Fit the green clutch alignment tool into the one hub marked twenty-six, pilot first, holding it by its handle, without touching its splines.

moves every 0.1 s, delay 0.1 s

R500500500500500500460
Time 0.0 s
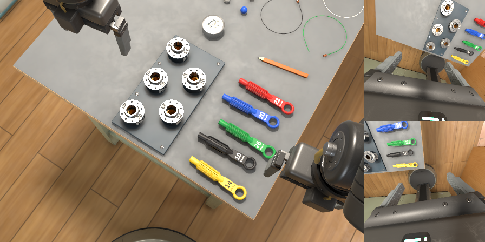C572 R550645266500600500590500456110e591555222 L462640332500600500590500456110e409558302

R500503503500502501460
R501509507499505502460
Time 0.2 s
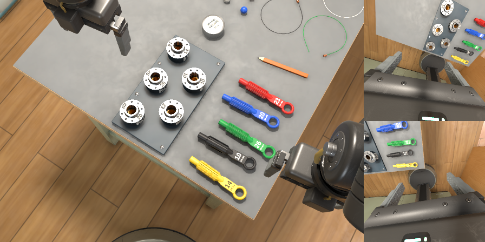C572 R550645266500600500590500456101e591555222 L462640332500600500590500456110e409558302

R501514511499510504460
R501515512498514506462
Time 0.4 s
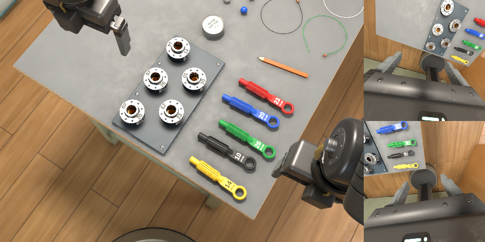C572 R550647267499600500589501454080e591556223 L462640332500600500590500456110e409558302

R501515512498518507500
R501516512498519507500
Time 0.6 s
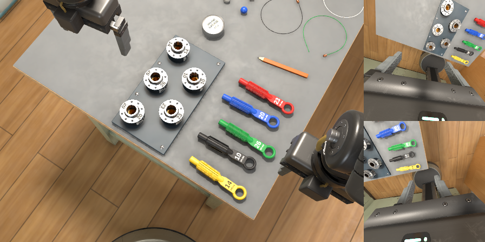C572 R551650270494600498582504444044e593559225 L462640332500600500590500456110e409558302

R501517512499519508500
R501518513499519508500
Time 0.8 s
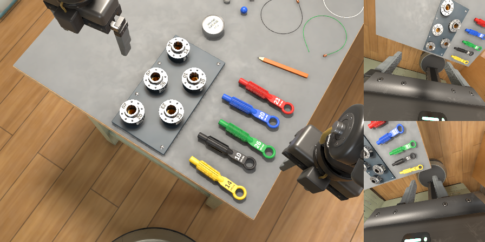C572 R551654272489599498574507433042e595563226 L462640332500600500590500456110e409558302

R502519513498519508500
R502519513498519508500
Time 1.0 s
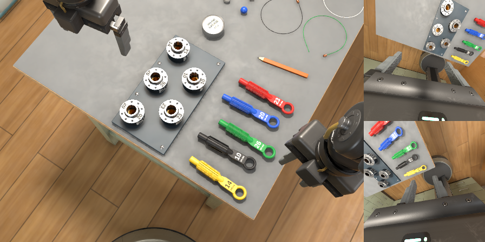C572 R551657275483599499564510424042e599568227 L462640332500600500590500456110e408558302

R501519513498520508500
R501520513498520507500
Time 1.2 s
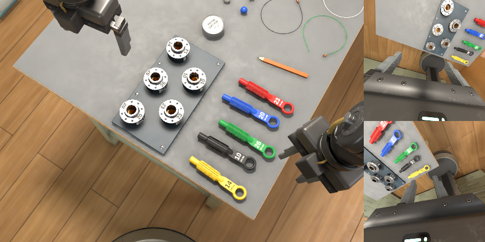C572 R552661277478597500553512416042e601573228 L462640332500600500590500456110e408558302

R501521513498519508500
R502521514498519508500
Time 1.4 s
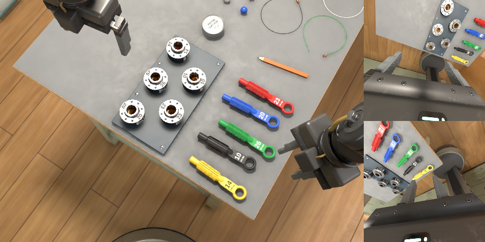C572 R552665280473596502541513410042e603578229 L462640332500600500590500456110e408558302

R502521513498519508500
R502521513498519507500
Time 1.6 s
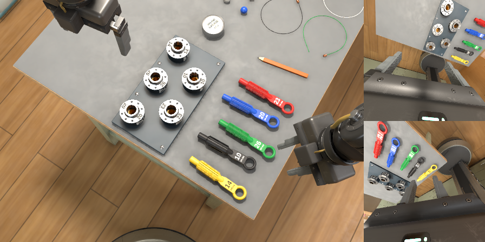C572 R552668282469595503531513406042e606583229 L462640332500600500590500456110e409558302

R501522513499519507500
R500521513499519508500
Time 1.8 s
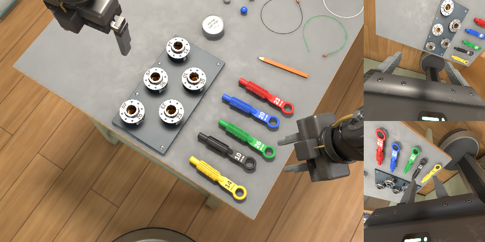C572 R552673285465594506518513403042e608588229 L462640332500600500590500456110e409558302

R501521512499520508500e509525497
R501521512498520508500e509523496
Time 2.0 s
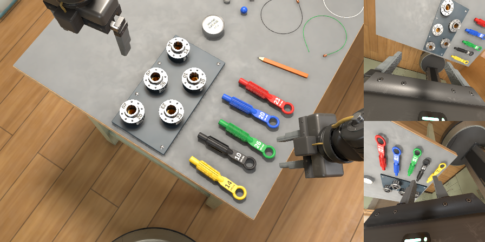C572 R552677287461592510505513401042e610593229 L462640332500600500590500456110e409558302

R500521511498519508500
R500521511498519508500
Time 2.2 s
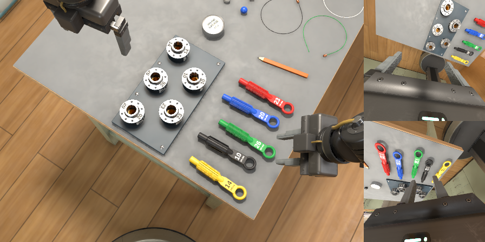C572 R553682290457589515487511401042e611598228 L462640332500600500590500456110e409558302

R499520510498519508500
R500519510498520508500
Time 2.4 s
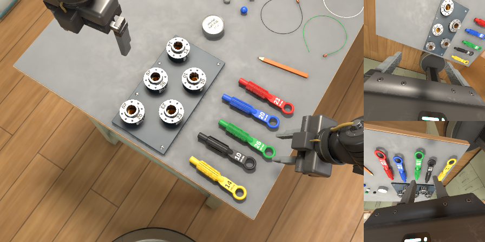C572 R553686292455587519474508404042e613603227 L462640332500600500590500456110e408558302

R499519509499519507500
R499518508499518507500
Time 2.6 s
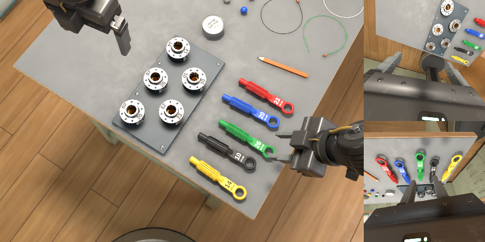C572 R553690294453585524461505408042e614608226 L462640332500600500590500456110e408558302

R497518507499515506500
R497519507499511504500
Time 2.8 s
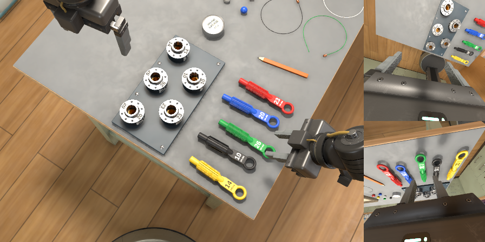C572 R552693295453584528453503412042e615613225 L462640332500600500590500456110e409558302

R497516505
R498509502500502501500
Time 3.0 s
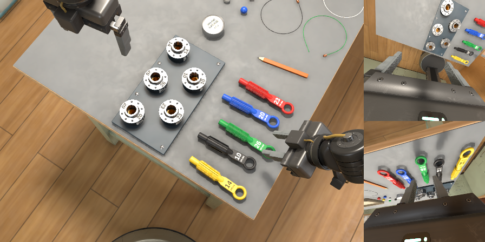C572 R552697297453582531445500416042e615617225 L462640332500600500590500456110e409558302

hold
hold
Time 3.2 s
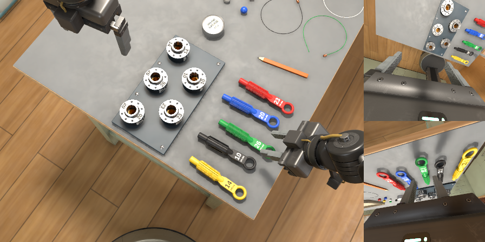C572 R551699297452582532444500417042e615618226 L462640332500600500590500456110e409558302

R500499500
hold
hold
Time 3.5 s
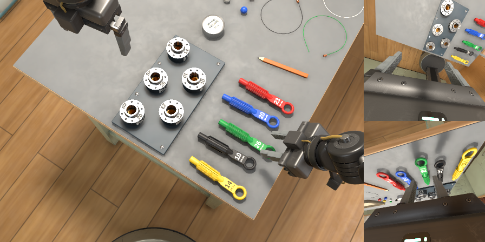C572 R551699297452582532444500417042e615619225 L462640332500600500590500456110e409558302

R499504500
R498509501
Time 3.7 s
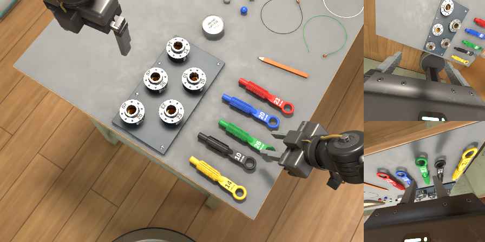C572 R551699297452582532444500417042e615619225 L462640332500600500590500456110e409558302

R496517501
R494521503
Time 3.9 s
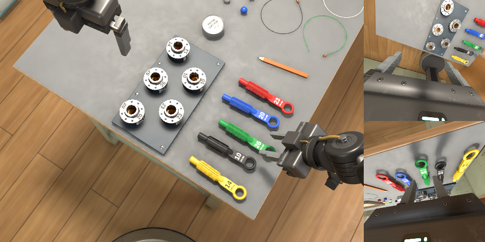C572 R551701298452582532444500417042e615620226 L462640332500600500590500456110e409558302

R494523503
R495520503
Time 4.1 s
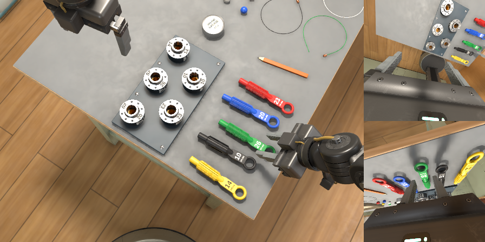C572 R550705298452582532444500417042e613622227 L462640332500600500590500456110e409558302

R496516502500501500500
R497512502
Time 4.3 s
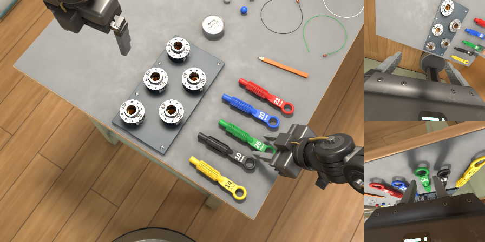C572 R549709299452582532444500417042e612625228 L462640332500600500590500456110e409558302

R498507501
hold
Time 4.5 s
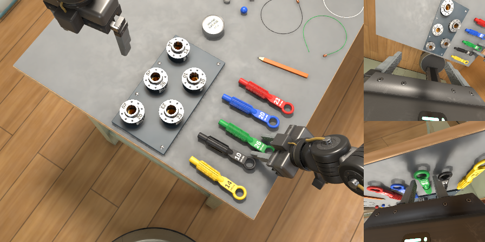C572 R548711299452582532444500417042e611627229 L462640332500600500590500456110e409558302

hold
R500500500500500500460
R500500500500500500460
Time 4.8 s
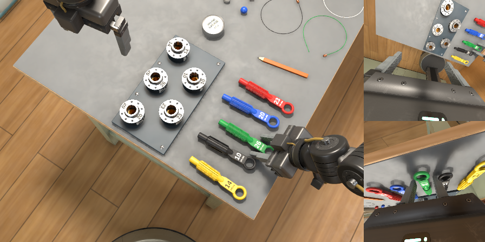C572 R548712299453582532444500417042e611628229 L462640332500600500590500456110e409558302

R500500500500500500460
R500500500500500500472
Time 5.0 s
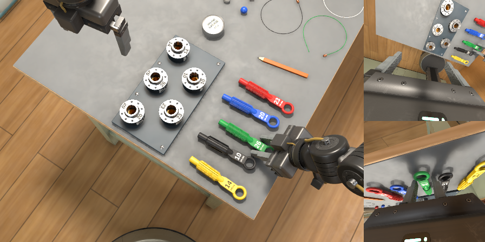C572 R548712299453582532444500417035e611628229 L462640332500600500590500456110e409558302

hold
R500495500
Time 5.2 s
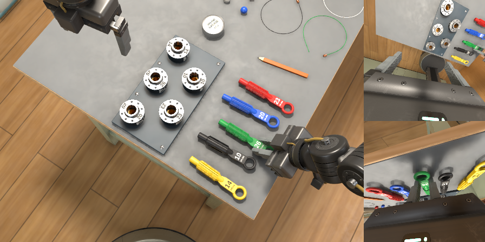C572 R548712299453582532444500417021e611628229 L462640332500600500590500456110e409558302

R500488500
R498478502499501501500
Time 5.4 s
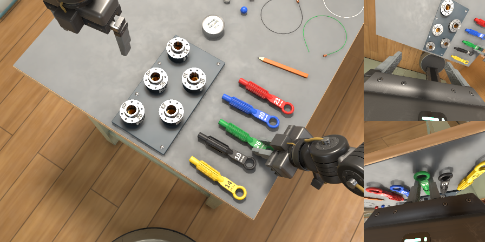C572 R548711299453582532444500417021e611627229 L462640332500600500590500456110e409558302

R495470503497504502500
R492467504494507504500e498479507
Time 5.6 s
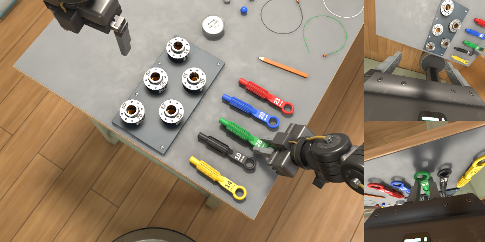C572 R548708299452582532443499418021e612625229 L462640332500600500590500456110e409558302

R491471505490511505500
R490476505488513507500
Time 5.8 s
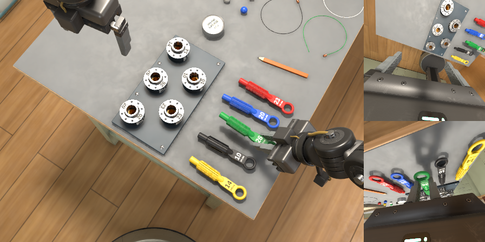C572 R547701300452582531440495420021e612621230 L462640332500600500590500456110e409558302

R489479506487515507500
R489481506487514507500
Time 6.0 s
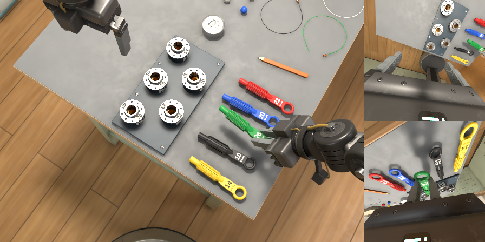C572 R545696301451582529433486427021e610618231 L462640332500600500590500456110e409558302

R488481507487514507500
R487481508488515508500
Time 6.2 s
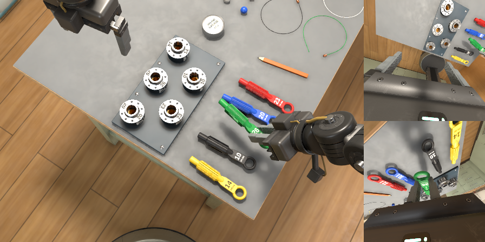C572 R542693302450582527427477435021e609617233 L462640332500600500590500456110e409558302

R486483508488515508500
R486484508487515508500
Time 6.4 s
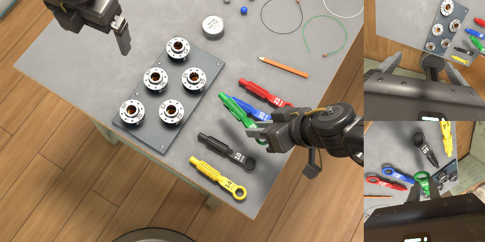C572 R540689304448582525423468445021e607616235 L462640332500600500590500456110e409558302

R484484509487514507500
R484484509487514507500
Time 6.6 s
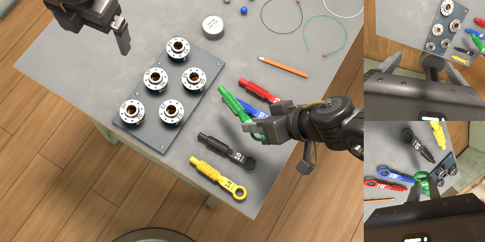C572 R538687305447581524420461453021e606616237 L462640332500600500590500456110e409558302

R483484510488514507500
R483485510488515507500
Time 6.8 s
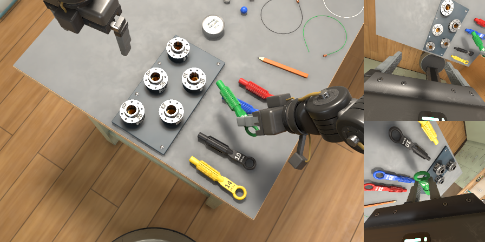C572 R534683307445581521418452468021e603615239 L462640332500600500590500456110e409558302

R482486511487515507500
R482487511487515508500
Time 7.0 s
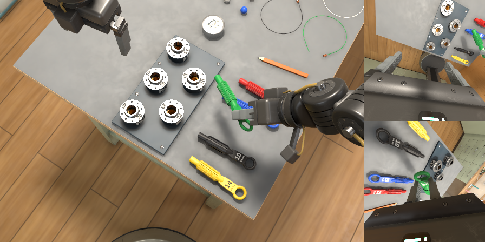C572 R532680309443580520418447477021e601615241 L462640332500600500590500456110e409558302

R482488512488515508500
R482488512488514507500
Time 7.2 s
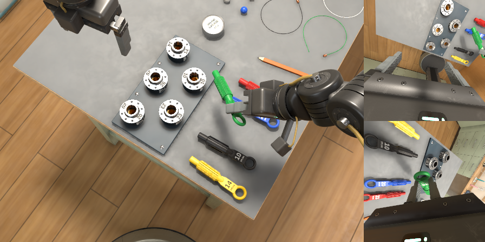C572 R527677312441578519420441494021e598615244 L462640332500600500590500456110e409558302

R481488512488514507500
R481489512487514507500
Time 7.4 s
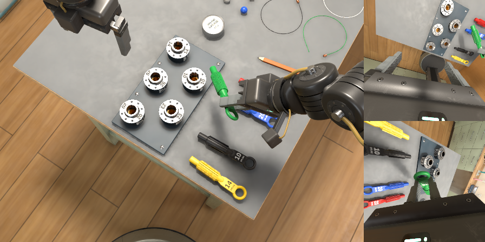C572 R524675314439577518423437507021e595616246 L462640332500600500590500456110e409558302

R480490512487515508500
R480490512487515508500
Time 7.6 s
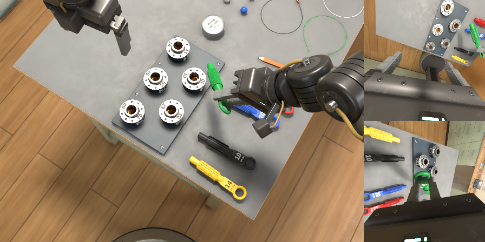C572 R520673316437575518427434519021e592616248 L462640332500600500590500456110e409558302

R481491512488515507500
R481491512488515507500
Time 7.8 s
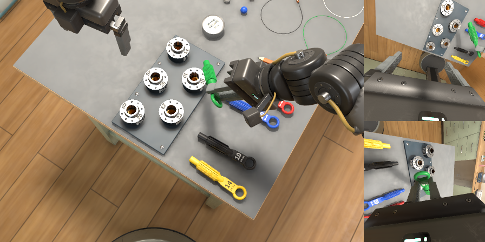C572 R517671318435574518432433529021e589617250 L462640332500600500590500456110e409558302

R481491513488515507500
R481492513488515508500
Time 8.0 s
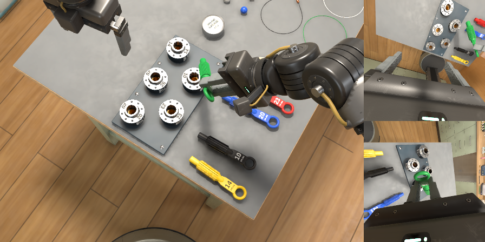C572 R513669321433572518441433545021e586618252 L462640332500600500590500456110e409558302

R481494512488514507500
R481494512487514507500
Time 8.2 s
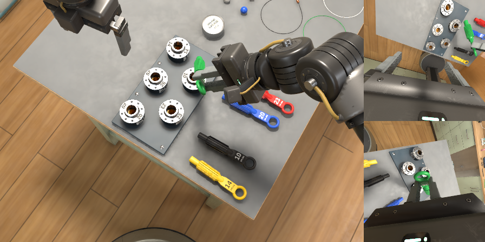C572 R509668324431570519449435556021e583619254 L462640332500600500590500456110e409558302

R482494512487515507500
R482495512488515508500
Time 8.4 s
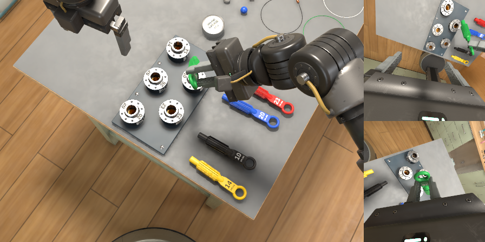C572 R505667326430568520458438566021e579620255 L462640332500600500590500456110e409558302

R483496512488515508500
R484496511488515507500
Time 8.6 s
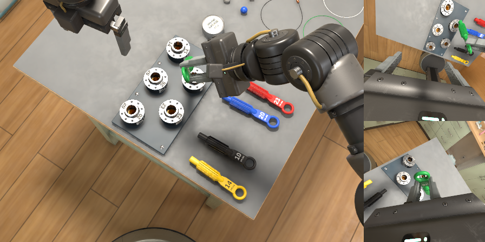C572 R503666328429567521466441573021e576621257 L462640332500600500590500456110e409558302

R484496511488515507500
R484498511488515507500
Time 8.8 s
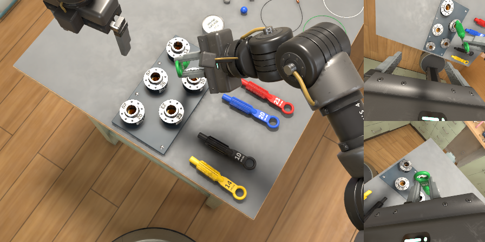C572 R499665331427565523479447582021e573622258 L462640332500600500590500456110e409558302

R485499511487514508500
R486499510487514508500
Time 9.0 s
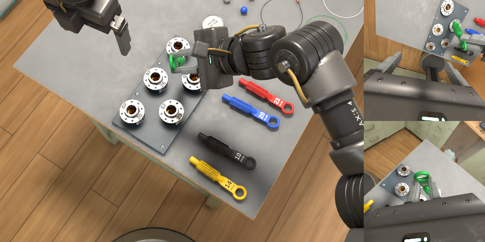C572 R495664333427563525490453588021e571624259 L462640332500600500590500456110e409558302

R487499509488514507500
R488500509488515507500
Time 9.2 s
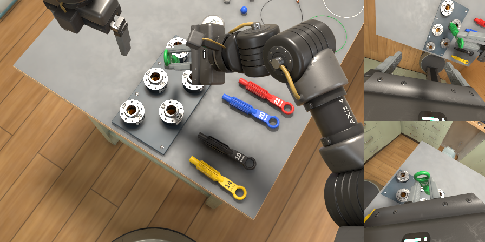C572 R493664335425561526501462592021e567625260 L462640332500600500590500456110e409558302

R488501508487515507500
R490502508487515508500
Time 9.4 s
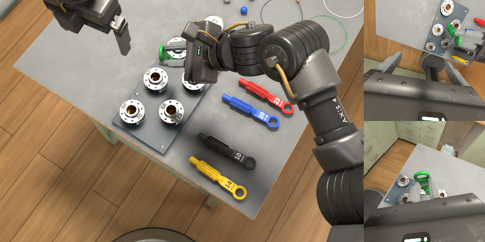C572 R490664337425560529512470595021e565627260 L462640332500600500590500456110e409558302

R490502507487515507500
R491503506488514507500
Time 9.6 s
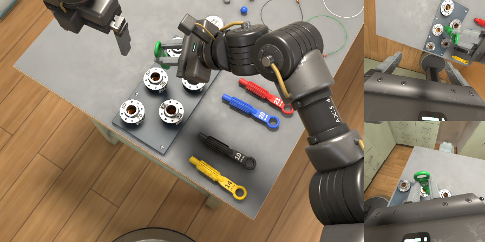C572 R488665339425559531523479595021e563628260 L462640332500600500590500456110e409558302

R492503506489513507500
R493507505491511506500
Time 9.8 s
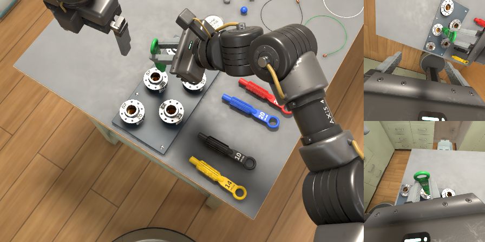C572 R487665340426559532530486594021e561630261 L462640332500600500590500456110e409558302

R494510505494508504500
R496510503497505502500
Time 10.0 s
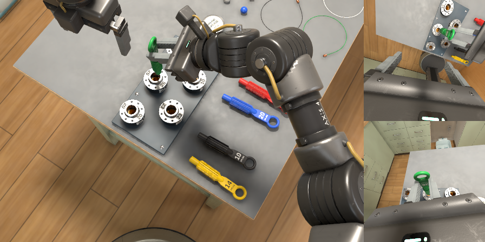C572 R485666341426557535540496591021e560633260 L462640332500600500590500456110e409558302

hold
hold
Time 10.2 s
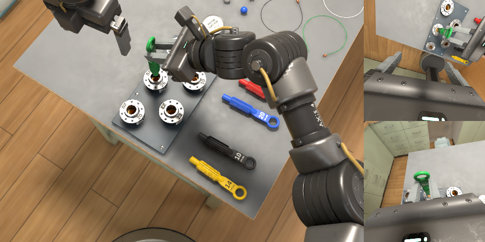C572 R484669342426557536544500590021e559634260 L462640332500600500590500456110e409558302

hold
hold
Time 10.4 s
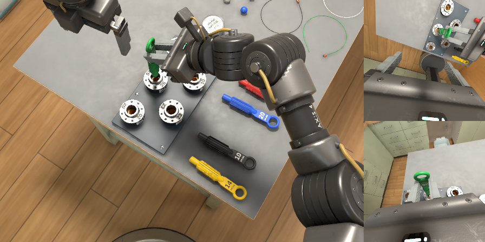C572 R484669342426557537545500590021e559635260 L462640332500600500590500456110e409558302

R500503500500499500500
R499507501500498500500
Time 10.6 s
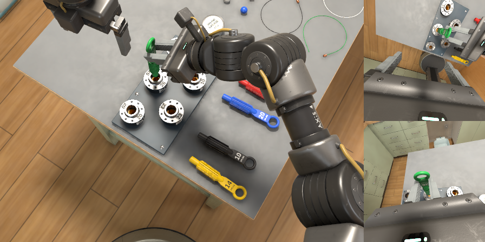C572 R484669342426557537544500590021e559635260 L462640332500600500590500456110e409558302

R499511500
R500513500
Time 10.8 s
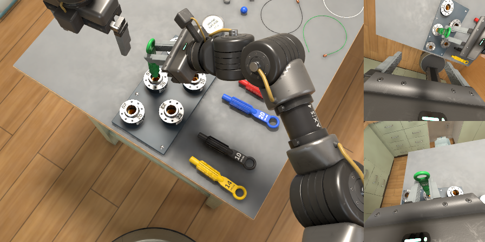C572 R484671342426557536543500590021e558635260 L462640332500600500590500456110e409558302

R500514499
R500514500
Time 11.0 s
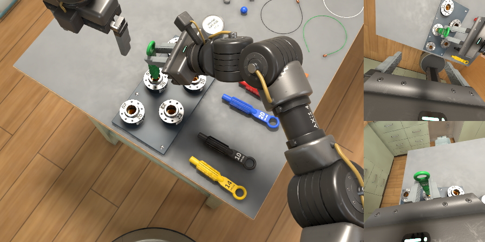C572 R484673342426557535543500590021e558636260 L462640332500600500590500456110e409558302

R500512500
R500509500
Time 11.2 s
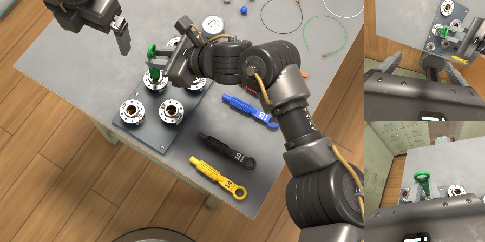C572 R484676342426557535543500590021e557637260 L462640332500600500590500456110e409558302

R500507500
R500507499
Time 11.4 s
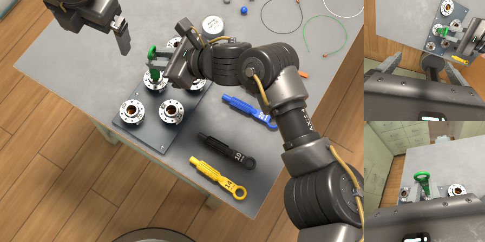C572 R484678342426557535543500590021e557638260 L462640332500600500590500456110e409558302

R500506499
R500504500500501500500
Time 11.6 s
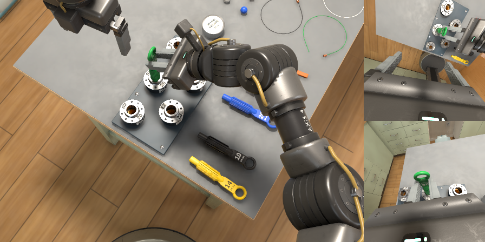C572 R484679342426557536543500590021e557639260 L462640332500600500590500456110e409558302

R500503500500502500500
R500504500500503500500
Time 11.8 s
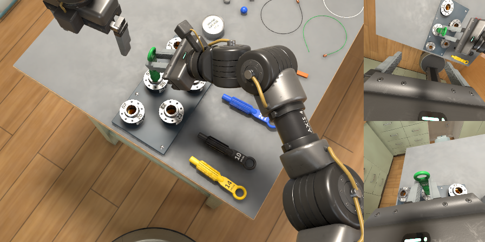C572 R484679342426557536543499590021e557639260 L462640332500600500590500456110e409558302

R501502500500503500500
hold
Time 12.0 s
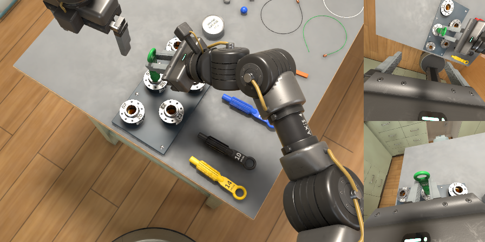C572 R484680342427557537545499589021e557641259 L462640332500600500590500456110e409558302

R501500500500502500500
hold
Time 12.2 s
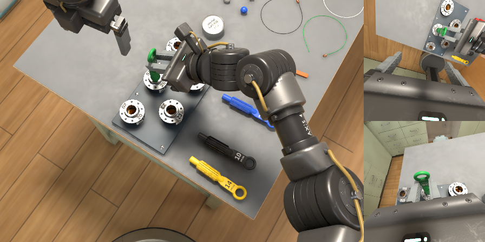C572 R484680342427557538545499589021e558641259 L462640332500600500590500456110e409558302

hold
R500502500500500500500
R500505500500499500500
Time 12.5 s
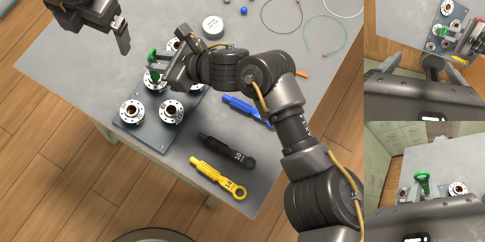C572 R484680342427557538546499589021e558642259 L462640332500600500590500456110e409558302

R500507500
R500507500
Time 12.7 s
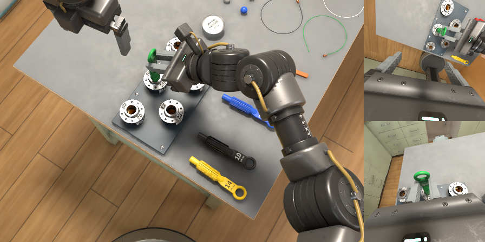C572 R484681342427557538546499589021e557642259 L462640332500600500590500456110e409558302

R500506500
R500504500
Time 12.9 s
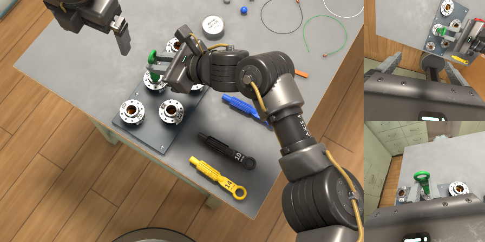C572 R484683342427557537545500589021e557642259 L462640332500600500590500456110e409558302

hold
hold
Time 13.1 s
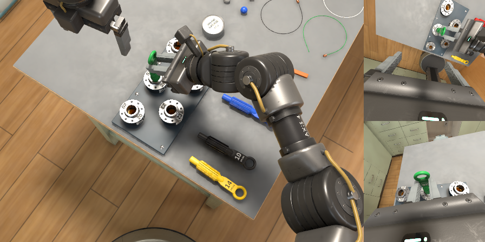C572 R484683342426557537545500589021e557642259 L462640332500600500590500456110e409558302

hold
R500503500500500500540
hold
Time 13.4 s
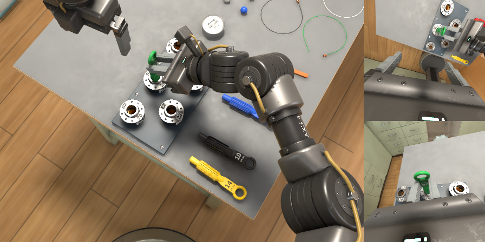C572 R484683342426557537545499589021e557642259 L462640332500600500590500456110e409558302

R500502500
hold
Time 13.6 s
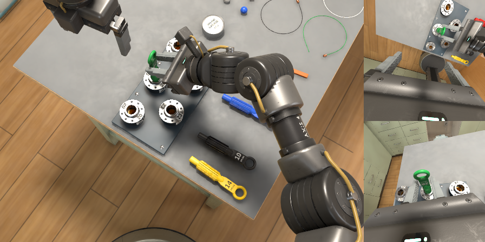C572 R484684342426557537545500589038e557643259 L462640332500600500590500456110e409558302

hold
hold
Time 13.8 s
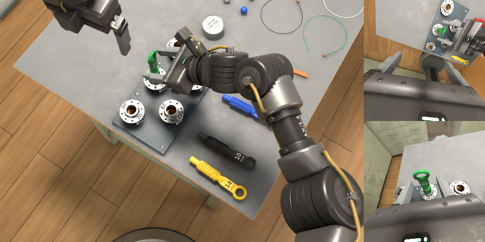C572 R484684342426557537545499589061e557643259 L462640332500600500590500456110e409558302

R503497498
R507493496
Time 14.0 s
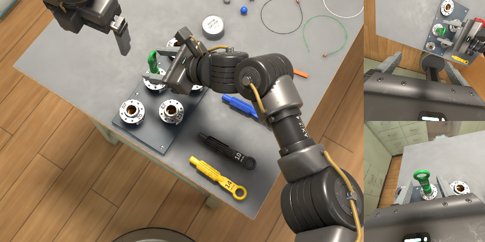C572 R484684342426557537545499589061e557643259 L462640332500600500590500456110e409558302

R514486493
R520479491
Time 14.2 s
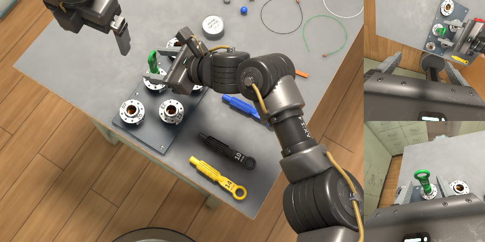C572 R484683342427557537545499589061e558643258 L462640332500600500590500456110e409558302

R524472488
R525469487e530487495
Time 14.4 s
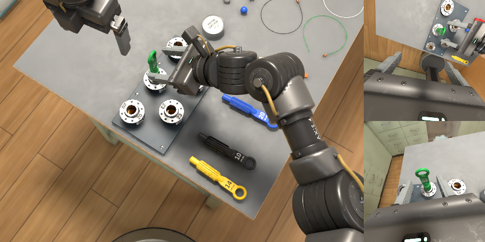C572 R488679340427557538545499589061e563643257 L462640332500600500590500456110e409558302

R523471488499499500500e526485495
R518476491
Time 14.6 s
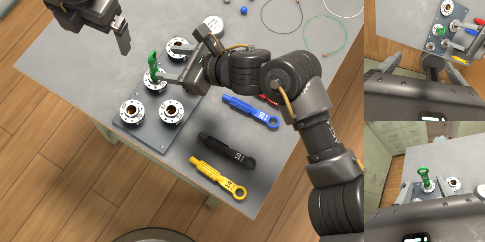C572 R493673337427557538545499589061e569641256 L462640332500600500590500456110e409558302

R511484494
R505492497
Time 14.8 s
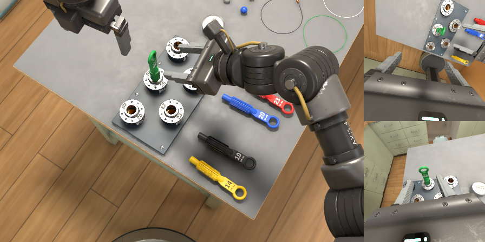C572 R497668335427557537545500589061e573638255 L462640332500600500590500456110e409558302

hold
hold
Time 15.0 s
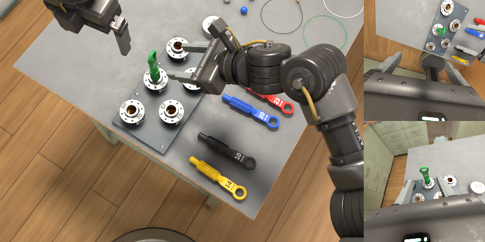C572 R498666335427557537545500589061e574637254 L462640332500600500590500456110e409558302

hold
hold
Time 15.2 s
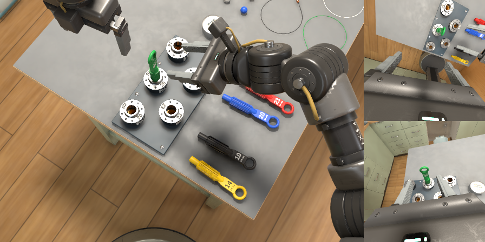C572 R498666335426557537545500590061e574637254 L462640332500600500590500456110e408558302

hold
hold
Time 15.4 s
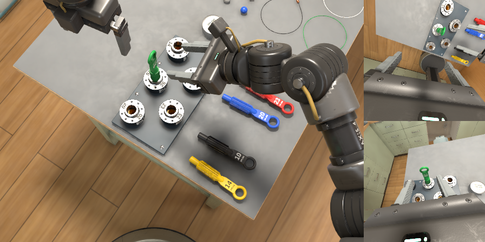C572 R498666335426557537544500590061e574637254 L462640332500600500590500456110e408558302

hold
hold
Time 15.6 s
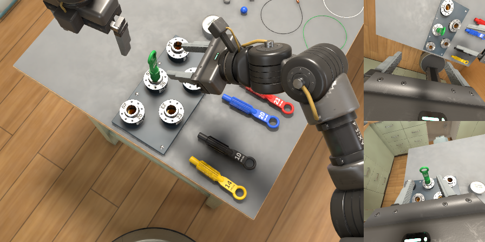C572 R498666335426557537544500590061e574637254 L462640332500600500590500456110e408558302

hold
hold
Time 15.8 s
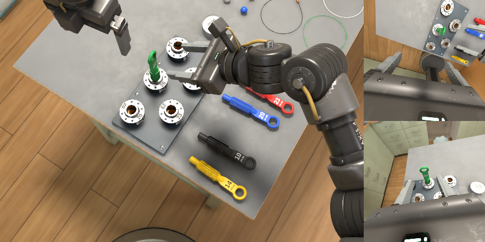C572 R498666335426557537544500590061e574637254 L462640332500600500590500456110e409558302

done
